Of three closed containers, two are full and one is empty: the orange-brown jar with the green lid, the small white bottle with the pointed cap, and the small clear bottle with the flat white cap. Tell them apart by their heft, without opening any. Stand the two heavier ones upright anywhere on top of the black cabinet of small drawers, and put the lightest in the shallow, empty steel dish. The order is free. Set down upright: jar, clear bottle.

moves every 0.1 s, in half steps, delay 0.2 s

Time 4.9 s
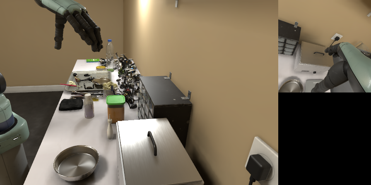C524 R460525376509599506597493476096t515488623i521606624m504606625r487607622l472604602e346480425

hold
R499504509500502500500
R496508521501504498500
R491518541502508497500
R487526558503512495500
R482536578506516494500
R477544597506518494500
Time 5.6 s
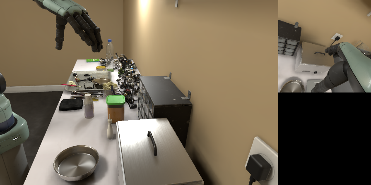C524 R460526379510599506596492474096t515488623i521606624m504606625r487607622l472604602e344480426

R471550610507520493500
R467554616507522493500
R463558619507524493500e424518516
R459558618507524493500e428520509
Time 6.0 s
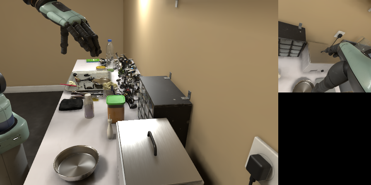C524 R457533393514599508593490464096t515488623i521606624m504606625r487607622l472604602e333482428

R454560618507524493500e431520504
R451558616508524491500e438520501
R448560614510524492500e443520500
R444560611510524492500e450518492
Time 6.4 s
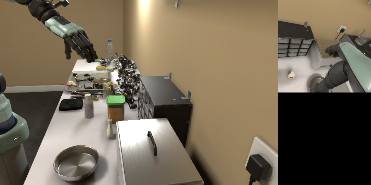C524 R451542413520598509586487451096t515488623i521606624m504606625r487607622l472604602e321485431

R439562608509524494500e460516489
R436562606507524493500e467514484
R437558597507522493500e476510482
R441552586507520493500e486506482
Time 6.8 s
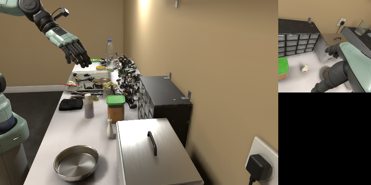C524 R442552431526596511578486439096t515488623i521606624m504606625r487607622l472604602e312488430

R449544570508518495500e495502485
R459534554507514497500e500500493
R472524537504510498500e501500498
hold
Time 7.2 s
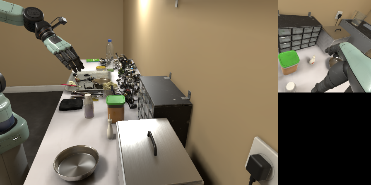C524 R432561446531594510570485430096t515488623i521606624m504606625r487607622l472604602e308490428

R495506508
R499502502
hold
hold
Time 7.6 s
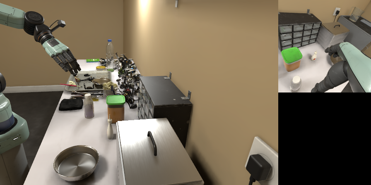C524 R429564451533594510566485427096t515488623i521606624m504606625r487607622l472604602e308490428

R502510504502502501500t500506501i500494501m500493500r500493500l500495503
R502522508503504502500t500512501i500488501m500488500r500488500l500491505e528486494
R503540514502508504500t500513501i500487501m500488500r500488500l501491504e551478490
R504554519504510505500t500505501i500498500m500499500r500495500l501496502e566472492
R507568523504514505500t500518501i500492501m500496500r500496500l500497501e586468502
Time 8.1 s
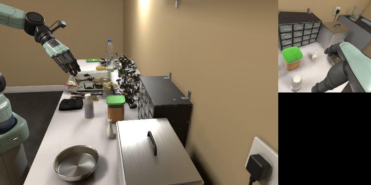C524 R429565451533594511566486426089t515495624i521598626m504599625r488599622l472599605e310489428

R507576526506514506500t500506500i500497500m500498500r500497500e601468504
R507576526507516504500t501520499i500489500m500492500l500498501
R506570525507514504500t500493499i500501499m500497500
R503558521505512503500m500499500
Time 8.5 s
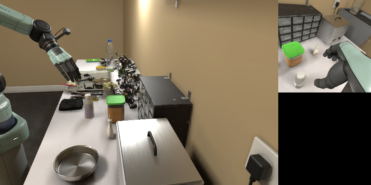C524 R430575455531595511561489421066t515510625i521589626m504593625r488592622l472593608e323484427

R504546517502508504500
R503528511i500502500
R501514506502502501500
hold
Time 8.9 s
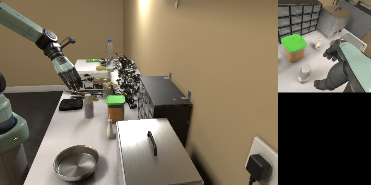C524 R431586458530595511555493417070t515505625i521589625m504590625r488591622l472593608e340481426

hold
hold
R510510504
R519522507
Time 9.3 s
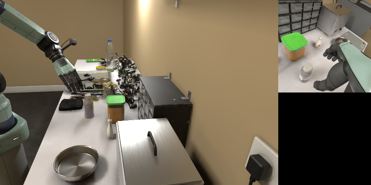C524 R431587459529595512554494416072t515504624i521590625m504590625r488591622l472593608e344480425

R532540513
R540554516
R543568518
R540578516500500500500
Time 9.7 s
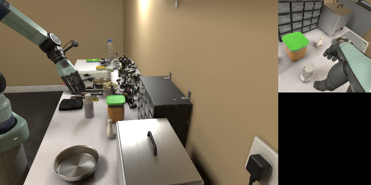C524 R433590460529595512554494416072t515504624i521590625m504590625r488591622l472593608e352480424

R529580511
R517576506
R508566503
R502556501
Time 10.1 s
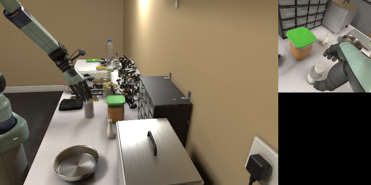C524 R440602462529595511554494416072t515504624i521590625m504590625r488591622l472593608e378485422

R500544500
R500532500
R500518500
hold
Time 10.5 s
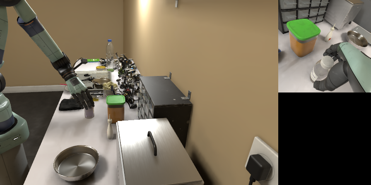C524 R441612463529595511554493416072t515504624i521590625m504590625r488591622l472593608e391490425

R500502500
hold
hold
Rt500511500i500488500m500488500r500488500l500489501
hold
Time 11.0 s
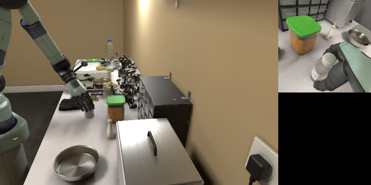C524 R441614463529595512554493416072t515504624i521590625m504590625r488591622l472593608e393491425

Rt500511500i500489500m500488500r500488500l500488500
Rt500510500i500488500m500488500r500488500l500489500
Rt500509500i500488500m500488500r500488500l500488500
Rt500499500i500497500m500498500r500494500l500495500
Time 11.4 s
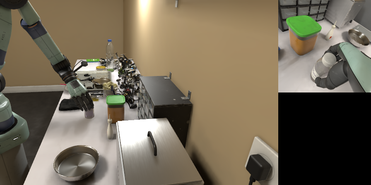C524 R441614463529595512554493416049t515514625i521578626m504578625r488579622l472580609e393491425

Rt501509499i500498499m500500499
Rt501519496i499494498m500499498r500501500
Rt502524495i499490498m500496498
Rt501521495i499488497m500494498
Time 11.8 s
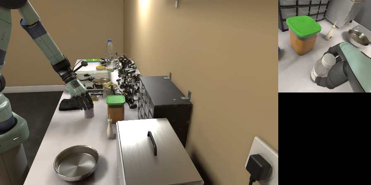C524 R441614463529595512554494416043t515515625i521574626m504573626r488569622l472571609e393491425

R500492500t501522495i500484497m501489498r500497500l500497500
R500478500t500515497i500487497m501491498
R500456500i500488498
R500436500
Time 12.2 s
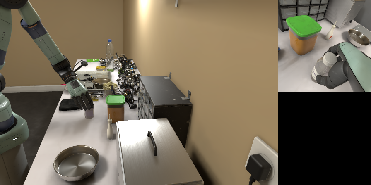C524 R441614463529595512554494416041t515519624i521575626m504574625r488569622l472570609e393491425

R500426500t501517497m500493498
R500428500t502519496i499488498
R500450500t502522495i499487497m500492498
R500480500t502524495i499486497m501491498
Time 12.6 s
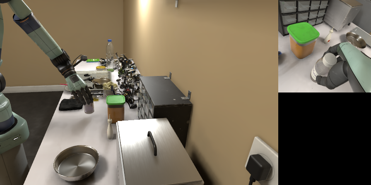C524 R441606463529595512554494416041t515518624i522573626m504573626r488566622l472568609e383486423

R500500500
R500506500
hold
hold
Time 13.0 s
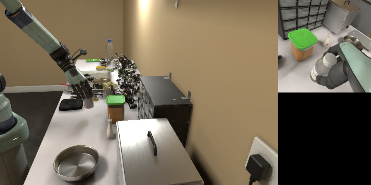C524 R441600463529595512554494416040t515518624i522573626m504573626r488566622l472568609e376484423

hold
R500486500
R500468500500502500500
R504444500500504500500
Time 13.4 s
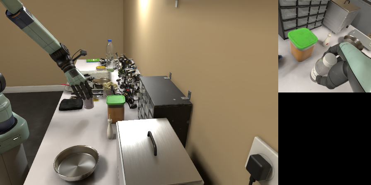C524 R441601463529595512554494416040t515518624i522573626m504573626r488566622l472568609e376484423

R511426497500506500500
R529410495500506500500
R552400492500508500500
R578404488500508500500
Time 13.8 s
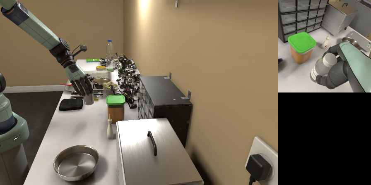C524 R441593463529595511553494415040t515518624i522573626m504573626r488566622l472568609e369482422

R598412483500510500500
R609420481500510500500e549508481
R616424481500510500500
R616426481498508499500
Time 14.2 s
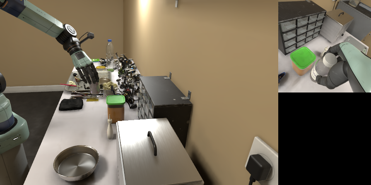C524 R452578461530595510549494413040t515518624i522573626m504573626r488566622l472568609e363481422

R616426481499508497500
R616426481499508497500
R616428481501510498500
R619432480500510500500
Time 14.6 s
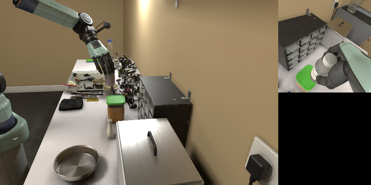C524 R471565458530595508544494411040t515518624i522573626m504573626r488566622l472568609e374484419

R616438481500508500500
R613446481498508499500
R608456483499508497500e585544504
R602472484499508497500t503523495i498486497m500491497
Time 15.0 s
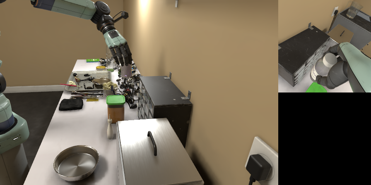C524 R493553454530595506539494408040t515518624i522573626m504573626r488566622l472568609e391490418

R595486484501506498500
R584506487501504498500
R571522488501504498500
R550538491
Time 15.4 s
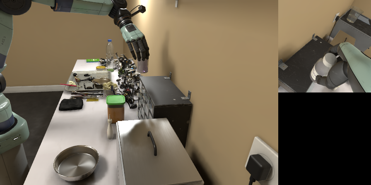C524 R508548451530595505536494407040t516518624i521574626m504573625r488566622l472568609e401496419

R533544497
R517544496
R508540498
R503530499t500524495
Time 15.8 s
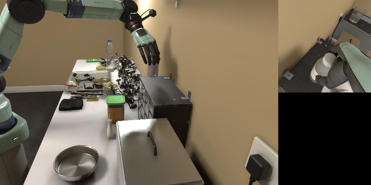C524 R517553450531595505534494406040t516518624i520574626m503573625r488566622l472568609e409501420

R500522500
R500512500
hold
hold
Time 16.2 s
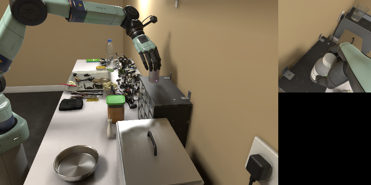C524 R518559449531595505534494406040t516518624i520573626m503573625r488566622l472568609e410502420

hold
R500502500t500512498i500493499m501496499
Rt500499500i500499500m500499500
Rt500498500i500502500m500502500r500502500l500502500
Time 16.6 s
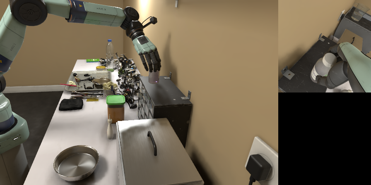C524 R518559449531595505534494406040t516518625i520573626m503573625r488566622l472568609e411502420

Rt500497500i500504500m500504500r500505500l500505500
Rt500492500i500510500m500511500r500512500l500516500
Rt500487500i500513500m500514500r500519500l500520499
Rt500491500m500510500r500517500
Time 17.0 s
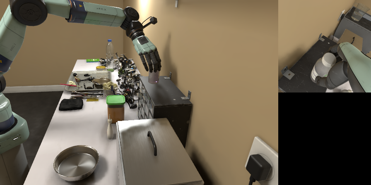C524 R518560449531595505534494406046t516515625i521576626m504575626r488569622l472570609e411502420

Rt499497500i500504500
hold
hold
hold
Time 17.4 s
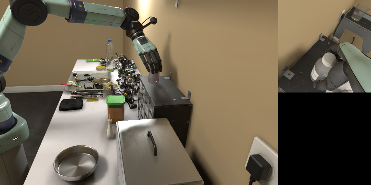C524 R518560449531595505534494406069t515504625i521589626m504588626r488588622l472590608e411502420

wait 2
Re488490523
Re478482543
Re470476559
Re470480559
Re472484560
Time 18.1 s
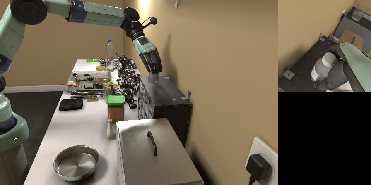C524 R519560449531595505534494406069t515505625i521588626m504589626r488589622l472590608e409501423

Re474488560
Re474490560
Re477494559
Re478496557
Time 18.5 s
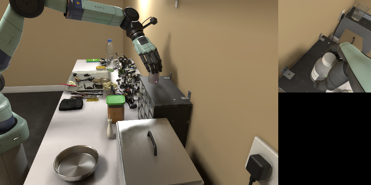C524 R519560449531595505534494406069t515505625i521588626m504589626r488589622l472590608e404498433

Re480500558
Re482502559
Re482506559
Re483508560
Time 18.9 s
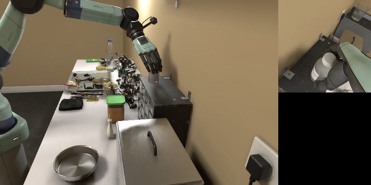C524 R518560449531595505534494406069t515505625i521588626m504589626r488589622l472590608e401497442

Re484512559
Re486514560
Re486516560
Re488520561
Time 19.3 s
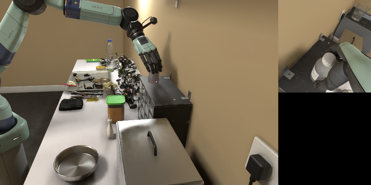C524 R518560449531595505534494406069t515505625i521588626m504589626r488589622l472590608e398498452

Re489524562
Re489528562
Re492530561
Re495534561
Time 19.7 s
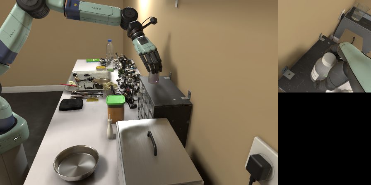C524 R519560449531595505534494406069t515505625i521588626m504589626r488589622l472590608e396501462

Re496538559
R500494500t500489500i500511500m500511500r500511500l500509497e498536553
R500480500t500483498i500517498m500518499r500514500l500514494
R500460500m500515499
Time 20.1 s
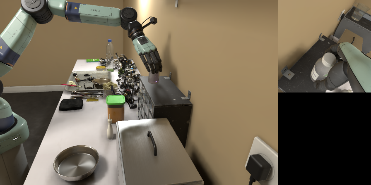C524 R518560449531595505534494406069t515505625i521588626m504589626r488589622l472590608e395506472

R498438499r500508499
R490422501
R471418501499502497500i500501500
R446438504503504492500
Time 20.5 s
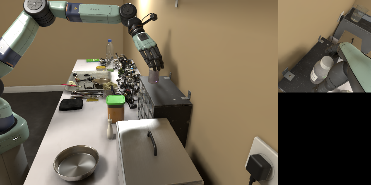C524 R518553449531595505534494406096t515488623i521605624m503606625r487605622l472604602e394508474

R418492507504506486500
R399542507507508481500
R389578508509510478500
R387590507510510476500e373486533
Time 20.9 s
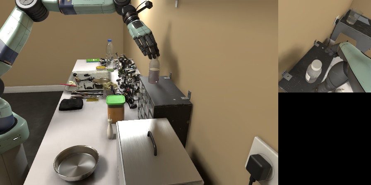C524 R512544450535594505532493406096t515488623i521606624m503606625r487607621l472604602e386503474

R387592507509510475500e378500539
R387592507509510475500
R387592507509510475500
R386594509509510475500
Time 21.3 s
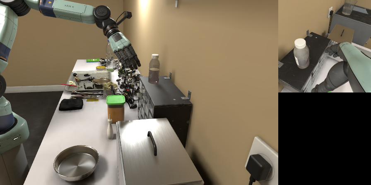C524 R494557451548588508526494404096t515488623i521606624m503606625r487607621l472604602e365499479

R388592510509510475500
R389592508509512478500
R391590507509510478500
R394586507509510478500
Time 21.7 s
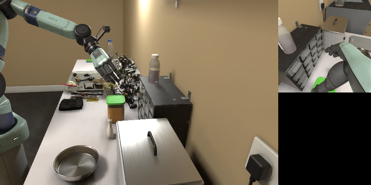C524 R476572453561579509520496402096t515488623i521606624m503606625r487607621l472604602e346505488

R406576507508508479500
R420564504506508483500
R439552504506506487500
R456538503504504490500
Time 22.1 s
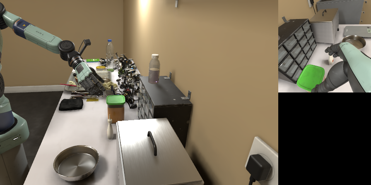C524 R459586455571569509514498401096t515488623i521606624m503606625r487607621l472604602e329518497

R476522501
R488508500
R497502501
hold
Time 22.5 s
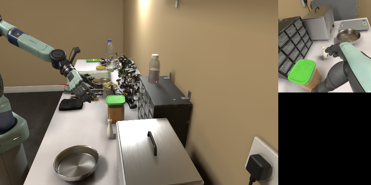C524 R450593455576564509511500401096t515488623i521606624m503606625r487607621l472604602e320527501

hold
hold
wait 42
R509512501
R518526502
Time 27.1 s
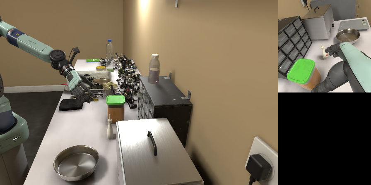C524 R450593455576564509511500401096t515488623i521606624m503606625r487607621l472604602e320527500

R531546503
R540560504
R548572506
R552578507
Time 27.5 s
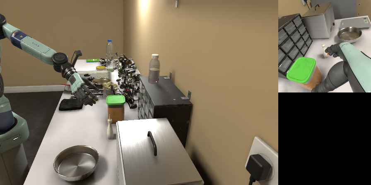C524 R453598455576564509511500401096t515488623i521606624m503606625r487607621l472604602e323529503

R554574508
R555566506
R549552505
R545540504
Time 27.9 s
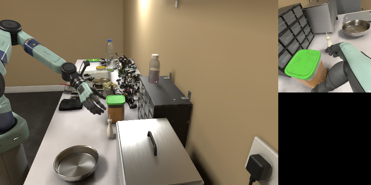C524 R462610456576564509511500401096t515488623i521606624m503606625r487607621l472604602e335537510

R535528505
R527518503
R517510503
hold
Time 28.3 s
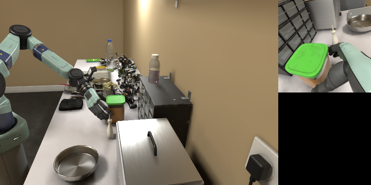C524 R469617457576564509511500401096t515488623i521606624m503606625r487607621l472604602e345543514

hold
hold
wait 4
Rt500515501i500486501m501489500r500490500l500493504
Rt500518501i500484501m501487500r500487500l500491505
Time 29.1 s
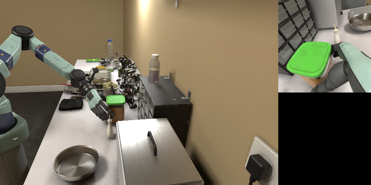C524 R470618457576564509511500401096t515488623i521606624m503606625r487607621l472604602e347544514

Rt500515501i500487500m500487500r500488500l500491504
Rt500500501i501500500m500487500r500487500l500490504
Rt501506501i500496501m500499501r500493500l500494502
R500500500t501523500i500489501m500498500
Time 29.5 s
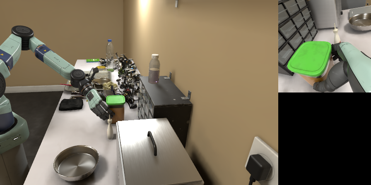C524 R470618457576564509511500401079t515500624i521594625m504593625r487593621l472594607e347544514

Rt501539496i499482500m500495500r500496500
Rt502544493i499478499m500491499r500494500
R500494500i499477499m500490499
R500482500
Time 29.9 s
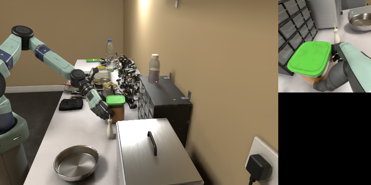C524 R470618457576564509511500401076t515502624i521594625m504593625r487589621l472589609e347544514

R500462500i500476500
R500438500r501493500e487448480
R498424499e481440474
R498424499e481442474
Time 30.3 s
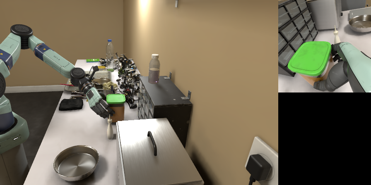C524 R470615457576564509511500401076t514503624i521594625m503593625r487589621l472589609e347543513

R498442499e484460480
R500472500e494484491
R500496500
hold
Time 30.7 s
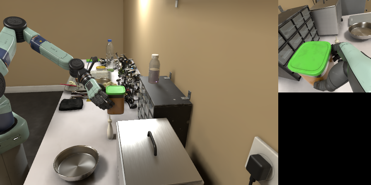C524 R470603457576565509511500401076t514503624i521594625m504593625r487589621l472589609e344533509

hold
hold
hold
R500484500
R500466500
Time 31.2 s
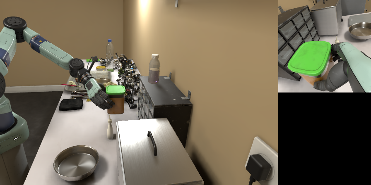C524 R470604457576564509511500401076t514503624i521594625m504593625r487589621l472589609e344533509

R500440500
R499418502
R500396500
R500378500e467430451
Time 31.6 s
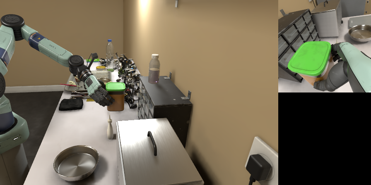C524 R470596457576565509511500401076t514503624i521594625m504593625r487589621l472589609e342528507

R501366498e467426444
R503360495499498497500
R512358489
R522360481
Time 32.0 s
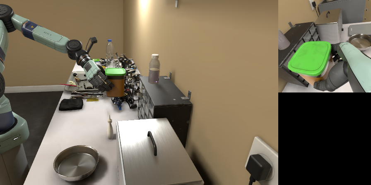C524 R470579457576565509512500401076t514503624i521594625m504593625r487589621l472589609e338520500

R536364473t502540494
R547370463
R559378455e548442445
R567386445
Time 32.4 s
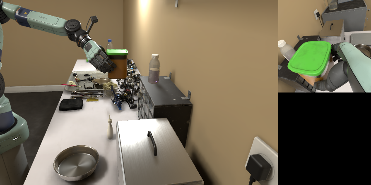C524 R474556454576564510513500401076t514503624i521594625m504593625r487589621l472589609e336509491

R577396437
R585406433
R591420427
R597432421
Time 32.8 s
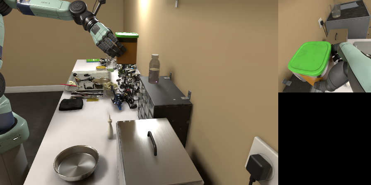C524 R485538445576564509512500401076t514503624i521594625m504593625r487589621l472589609e345500482

R602452417
R608472414
R607500416
R600528419
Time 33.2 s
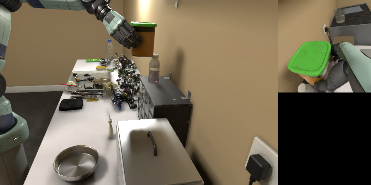C524 R501527432576564509512500401076t514503624i521594625m504593625r487589621l472589609e360495474

R581560435501498498500
R561584451
R537598471
R520602484
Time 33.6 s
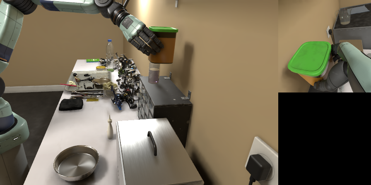C524 R517532419576564510513500401076t514503624i521594625m504593625r487589621l472589609e379497469

R508596495i499476500m502489500
R503588499
R499574502500500500500
R497564501
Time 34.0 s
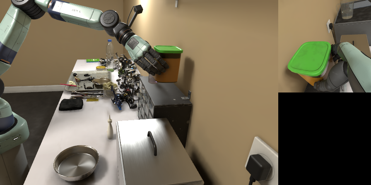C524 R521548417576564510513500401076t514503624i521594625m504593625r487589621l472589609e387501470

R497552501
R498544499
R500532500
R500524500
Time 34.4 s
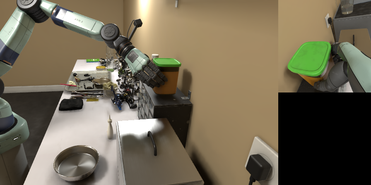C524 R521559417576564510513500401076t514503624i521594625m504593625r487589621l472589609e390505474

hold
hold
hold
R500502500t502531497i499481500m500492499r500495500
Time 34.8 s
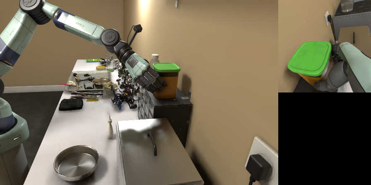C524 R521563417576564510513500401076t514503624i521594625m505593625r487589621l472589609e391506475

Rt500511500i500494501m500497500r500498500
Rt500499500i500501500m500501500r500501500l500501500
Rt500497500i500503500m500503500r500503500
Rt500496500i500505500m500505500r500505500l500504499
Rt500484497i500509499m500512500r500514500l501511495
Rt500487498i500506500m500510500r500512500
Rt500493499i500505499l500508496
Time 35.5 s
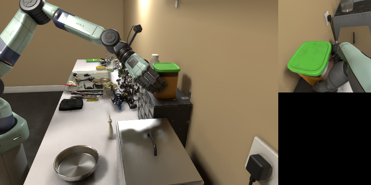C524 R521563417576564510513500401084t515499624i521598625m504597625r487592621l472591609e391507475

Ri500501500m500501500r500504500l499506497
Rl499505497
hold
Rt501501500
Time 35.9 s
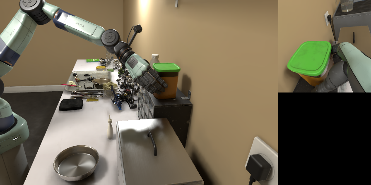C524 R521563417576564510513500401096t514487623i521606624m504606625r487605622l473601604e391507475

hold
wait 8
R488490500
R474478496
R454462495
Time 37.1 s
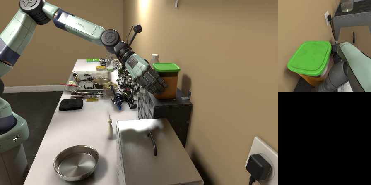C524 R521563417576564510513500401096t515488623i521606624m504606625r487607622l473602604e391507475

R440452491
R428454490
R423464487499498502500
R426484489494486506500
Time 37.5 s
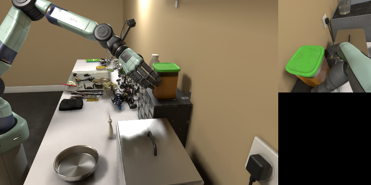C524 R513557416576564510513500401096t515488623i521606624m504606625r487607622l473602604e385503474

R434504489489472507500
R444524491485460509500
R451538491484456511500
R457544494483454513500
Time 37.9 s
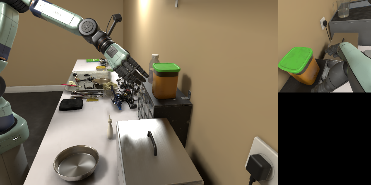C524 R500555414572567516525496403096t515488623i521606624m504606625r487607622l473602603e370493467

R459546493483454513500
R461544494484456514500
R464542494485458512500
R470534495487466509500
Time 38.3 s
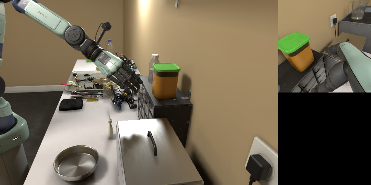C524 R494562414563573526547490412096t515488623i521606624m504606625r487607622l473602603e366487454

R476524497491474506500
R482518498492480505500
R485514498495484504500
R487514499495486504500
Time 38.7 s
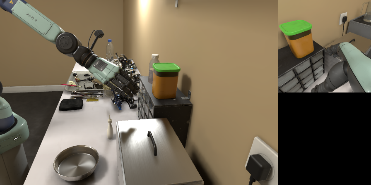C524 R489568413554578532563487424096t515488623i521606624m504606625r487607622l472603603e364482437

R487514499495486504500
R487514499495486504500
R487514499495486504500
R488514500495488504500
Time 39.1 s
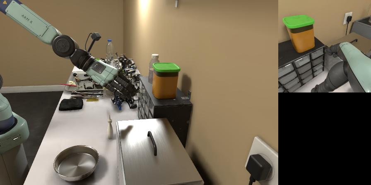C524 R486570413549581533570487430096t515488623i521606624m504606625r487607622l472603603e362481429

R490514501495488504500
R490512501495488504500
R488512500495486504500
R488512500496486502500
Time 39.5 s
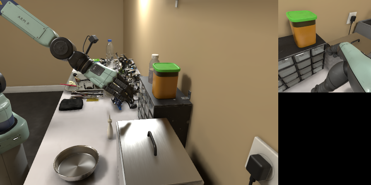C524 R484573413545583534575486435096t515488623i521606624m504606625r487607622l472603603e361481423

R488514500496486502500
R488518500495484504500
R485520498494482506500
R482522498491480506500
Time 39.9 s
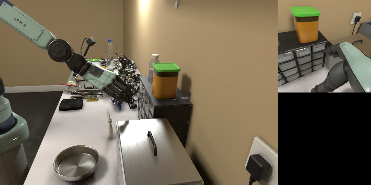C524 R482575413541584535580486442096t515488623i521606624m504606625r487607622l472603603e360481416

R481522497491478506500
R477528500489472507500
R469536497487464509500
R464542497486458510500
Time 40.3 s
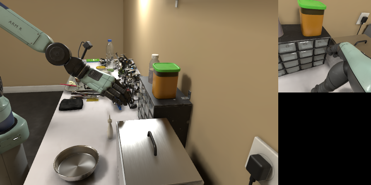C524 R479579413533587535587486452096t515488623i521606624m504606625r487607622l472603603e359483406

R462544497485456512500e487554362
R464542497484458511500
R468538499485462509500
R478526498490472505500
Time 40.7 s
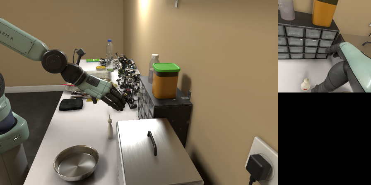C524 R473586412520592534596489474096t515488623i521606624m504606625r487607622l472603603e357489386

R488514500
R496506500499494502500
hold
hold
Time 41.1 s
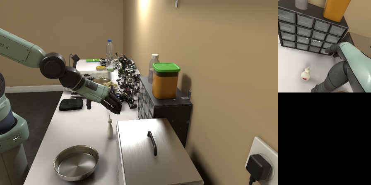C524 R469590412512594531599491490096t515488623i521606624m504606625r487607622l472603603e356496372

hold
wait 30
R504510509t500516502i500491501m500491500r500491500l500492504
R508524521t500518502i500489501m500488500r500488500l500490505
R514544537t500516501i500487500m500489500r500489500l500490505
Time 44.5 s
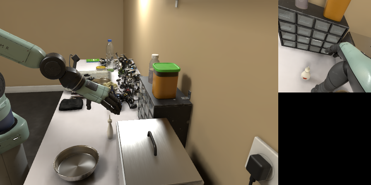C524 R469590412511594532599492490096t515492623i521602625m504604626r487604622l472601604e356496372

R518560547t500512500i500488500m500488500r500488500l500489502
R517576548t499506500i500488500m500488500r500488500l500489501
R514586542t500507500i500489500m500488500r500488500l500494500
R509588527i500495500m500495500r500495500l500497500
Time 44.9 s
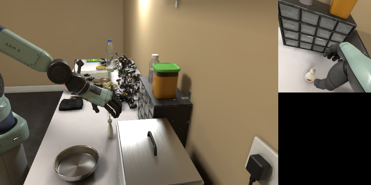C524 R471597417511594532599492490064t515510625i521587625m504589626r487589622l473586609e364494377

R506586513t500503500i500497500m500495500r500495500l500498500
R501576503t500502500i500497500m500498500
R500566500t501513498i500491499m500495499r500498500
R499550497t500505499i500497499m500498499
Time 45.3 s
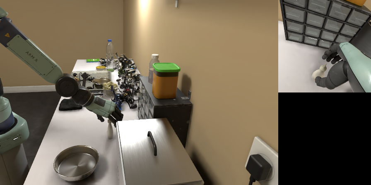C524 R473612422511594532599492490050t515515625i521579625m504580626r487580622l472581609e380492390

R500536500t499497500i500503500m499500500
R500520500t499493501m500501501
R500510500
hold
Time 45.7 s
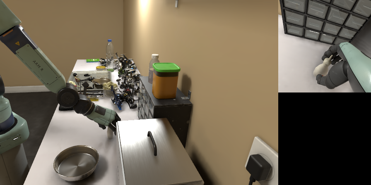C524 R473620422511594532599492490044t515518624i521577625m504578625r487579622l472581609e389494394

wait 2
Rt500506500i500495500m500494499r500495500l500494500
hold
Rt500505500i500495500m500495500r500495500l500494500
Rt500505500i500496500m500496500r500495500l500494500
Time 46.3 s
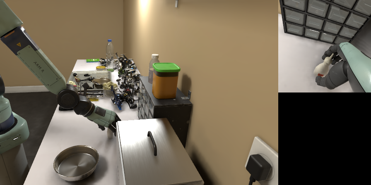C524 R473621422511594532599492490045t515517624i521577625m504577626r487578622l472579609e390495394

Rt500504500i500496500m500495500r500495500l500495500
Rt500504500i500496500m500495500r500495500l500495500
Rt500505500i500496500m500495500r500494500l500495500
Rt500505500i500496500m500495500r500494500l500495500
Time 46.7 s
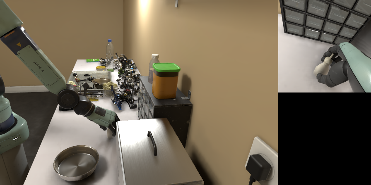C524 R473621422511594532599492490032t515524625i521571625m504570625r487571622l472571609e390495394

Rt500505500i500496500m500495500r500494500l500495500
Rt500505500i500496500m500495500r500494500l500495500
Rt500500499i500496500m499500500r500494500l500495500
Ri500496500r500494500l500495500
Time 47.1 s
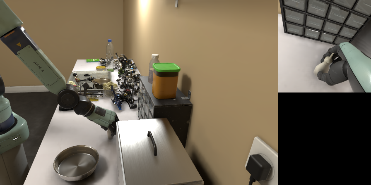C524 R473621422511594532599492490021t515529625i521566625m504564625r487563622l472564609e390495394

Ri500496500m500501499r500494500l500495500
Rt500501500i499500500m500499500r500499500l500498500
Rt501508499i500498499m501497499r500502500l501501500
Rt501511497i500497498
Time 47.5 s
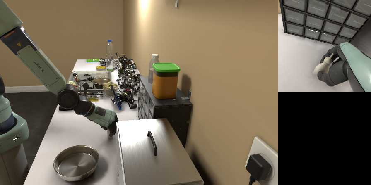C524 R473621422511594531599492490020t515528624i521562625m504564625r487556622l472558609e390495394

R500498500t500509498i500496499
R500486500t500509498i500495499m500497499l500501500
R500468500t500510497i500493498m500496498
R500446500
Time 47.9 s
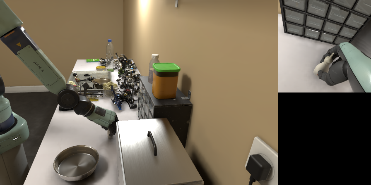C524 R473621422511594532599492490017t515531624i521562625m504563625r487557622l473559609e390494394

R500430500t501511497i499493498m500495499r500499500l500499500
R500428500
R500438500
R500466500
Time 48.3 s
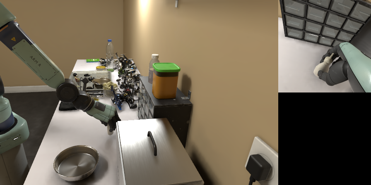C524 R473614422511594531599492489016t515531624i521561625m504563625r487557622l473559609e383492393

R500492500
hold
hold
hold
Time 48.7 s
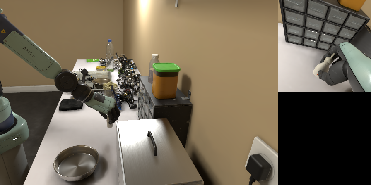C524 R473606422511594531599492489016t515531624i521562625m504562626r487557622l473558609e376491389

hold
R493500489500514500500
R487500475500528500500
R480496464500540500500
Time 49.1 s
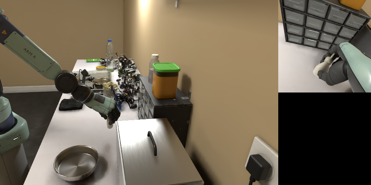C524 R473607422511594532599492489016t515531624i521562625m504562626r487557622l473558609e377491390

R477492457500546500500
R477490455500550500500t500512497i500493498m500495498
R478488456500550500500t501514496i500492498
R480490457500548500500t501516495i500491497m500494497
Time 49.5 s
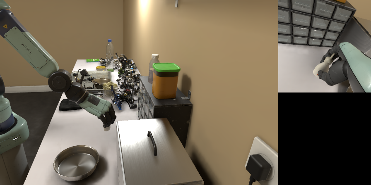C524 R470607416518594529595492468016t515531624i521562625m504562626r487557622l473558609e376486405

R481490459500544500500
R480494461497542501500i499490497m501493498r500499500l500499500
R480494461497542501500t501516495m501494498
R480496464499542502500
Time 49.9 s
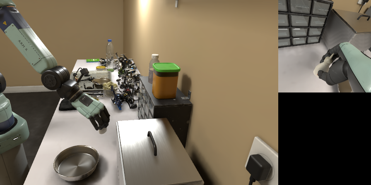C524 R466605409525594524583492444015t515531624i521561625m503562625r487556622l473558609e374483421

R481496462499542502500
R481496462499542502500
R481496462499542502500
R481494459498546499500
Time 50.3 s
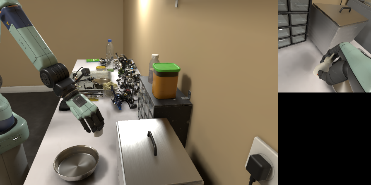C524 R463604403529594517567493426016t515531624i521561625m504562625r487556622l473557609e373484434

R480492457498548499500
R480490457498550499500
R480488457498550499500
R480490457498550499500
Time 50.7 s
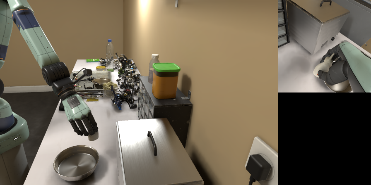C524 R460604396532594509546493411016t515531624i521561625m504562625r487556622l473557609e376489455

R480490457498550499500
R480492457500550500500
R480492457500550500500
R478494456499550502500
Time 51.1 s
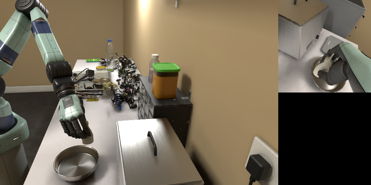C524 R457602388534594499519492402016t515531624i521561625m504562625r487556622l473557609e383508482

R478496456499550502500
R478502456499548502500
R483514463500536500500
R486526473500522500500
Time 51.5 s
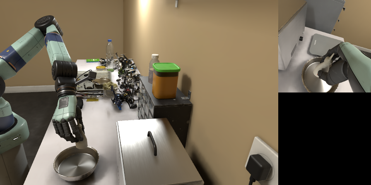C524 R453601381532594489491492401016t515531624i521561625m504562625r487556622l473557609e392530496

R493528484
hold
hold
R498502499
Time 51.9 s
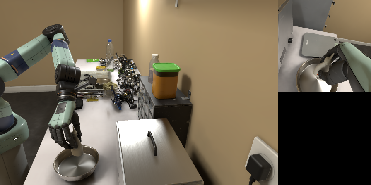C524 R451604376530594485478492403016t515531624i521561625m504562625r487556622l473557609e399539497

hold
hold
R500514500
R500530500
R500544500
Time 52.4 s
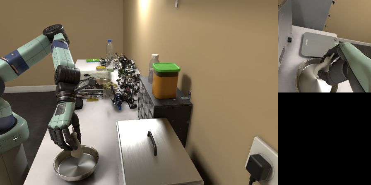C524 R451605376530594485478492403016t515531624i521561625m504562625r487556622l473557609e400539497

R500550500
R500546500
R499542502e513516499
R500530500
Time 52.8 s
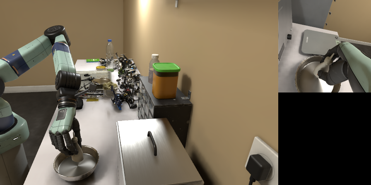C524 R451611376530594485478492403016t515531624i521561625m504562625r487556622l473557609e401540496

R500522500
R500512500
hold
hold
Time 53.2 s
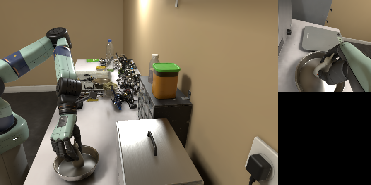C524 R451617376530594485478492403016t515531624i521561625m504562625r487556622l473557609e403543496

R500502500t500512497i500493498m500495498
Rt500504499i500498499m500498499
Rt500499500i500501500m500501500r500501500l500501500
Rt500497500i500503500m500503500r500504500l500504500
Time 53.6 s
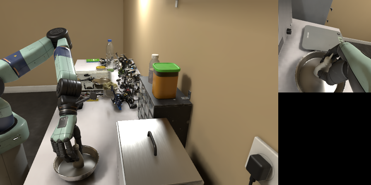C524 R451617376530594485478492403016t516531624i521561625m504562625r487556622l473557609e403543496

Rt500495500i500505500m500505500r500506500l500506500
Rt500487500i499515500m500513500r500518500l500517500
Rt500490500i500512500m500511500r500515500l500516500
Rt499494500i500507500m500506500
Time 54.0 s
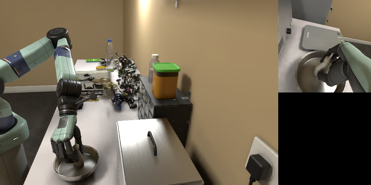C524 R451617376530594485478492403025t516526624i521566625m504567625r487561622l472563609e403543496

Rt499499500i500501500r500504500l500505500
Rl500502500
hold
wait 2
R500486500
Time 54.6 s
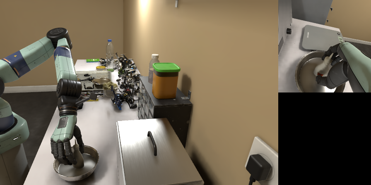C524 R451617376530594485478492403043t515518624i521576626m504575625r487575622l472578609e403543496

R500468500
R500444500
R500424500
R497402501
R492386505e465472511
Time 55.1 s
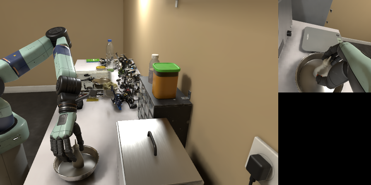C524 R451613376530594485478492403043t515518624i521576626m504575625r487575622l472578609e402541496

R479378511e455472515
R466380516e445474520
R455394519e440476521
R451412521e442482520
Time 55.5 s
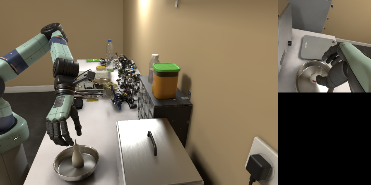C524 R450596377530594485478492403043t515518624i521576626m504575625r487575622l472578609e396537498

R455434519e451490519
R463450517
R479470511
R490486505
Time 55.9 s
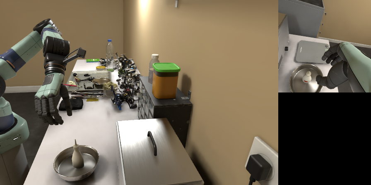C524 R442580380530594485478492403043t515518624i521576626m504575625r487575622l472578609e387533501

hold
hold
hold
hold
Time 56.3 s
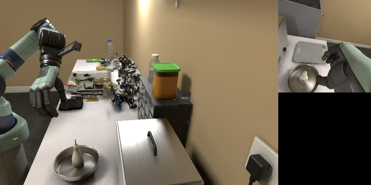C524 R439576381530594485478492403043t515518624i521576626m504575625r487575622l472578609e384533502

hold
hold
hold
hold
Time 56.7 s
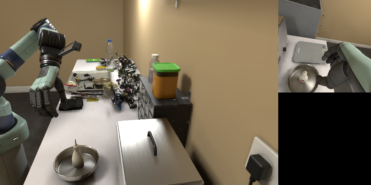C524 R439576381530594485478492403043t515518624i521576626m504575625r487575622l472578609e384533502

hold
hold
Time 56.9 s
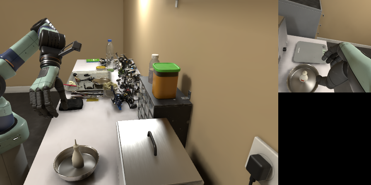C524 R439576381530594485478492403043t515518624i521576626m504575625r487575622l472578609e384533502

hold
hold
hold
hold
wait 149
done
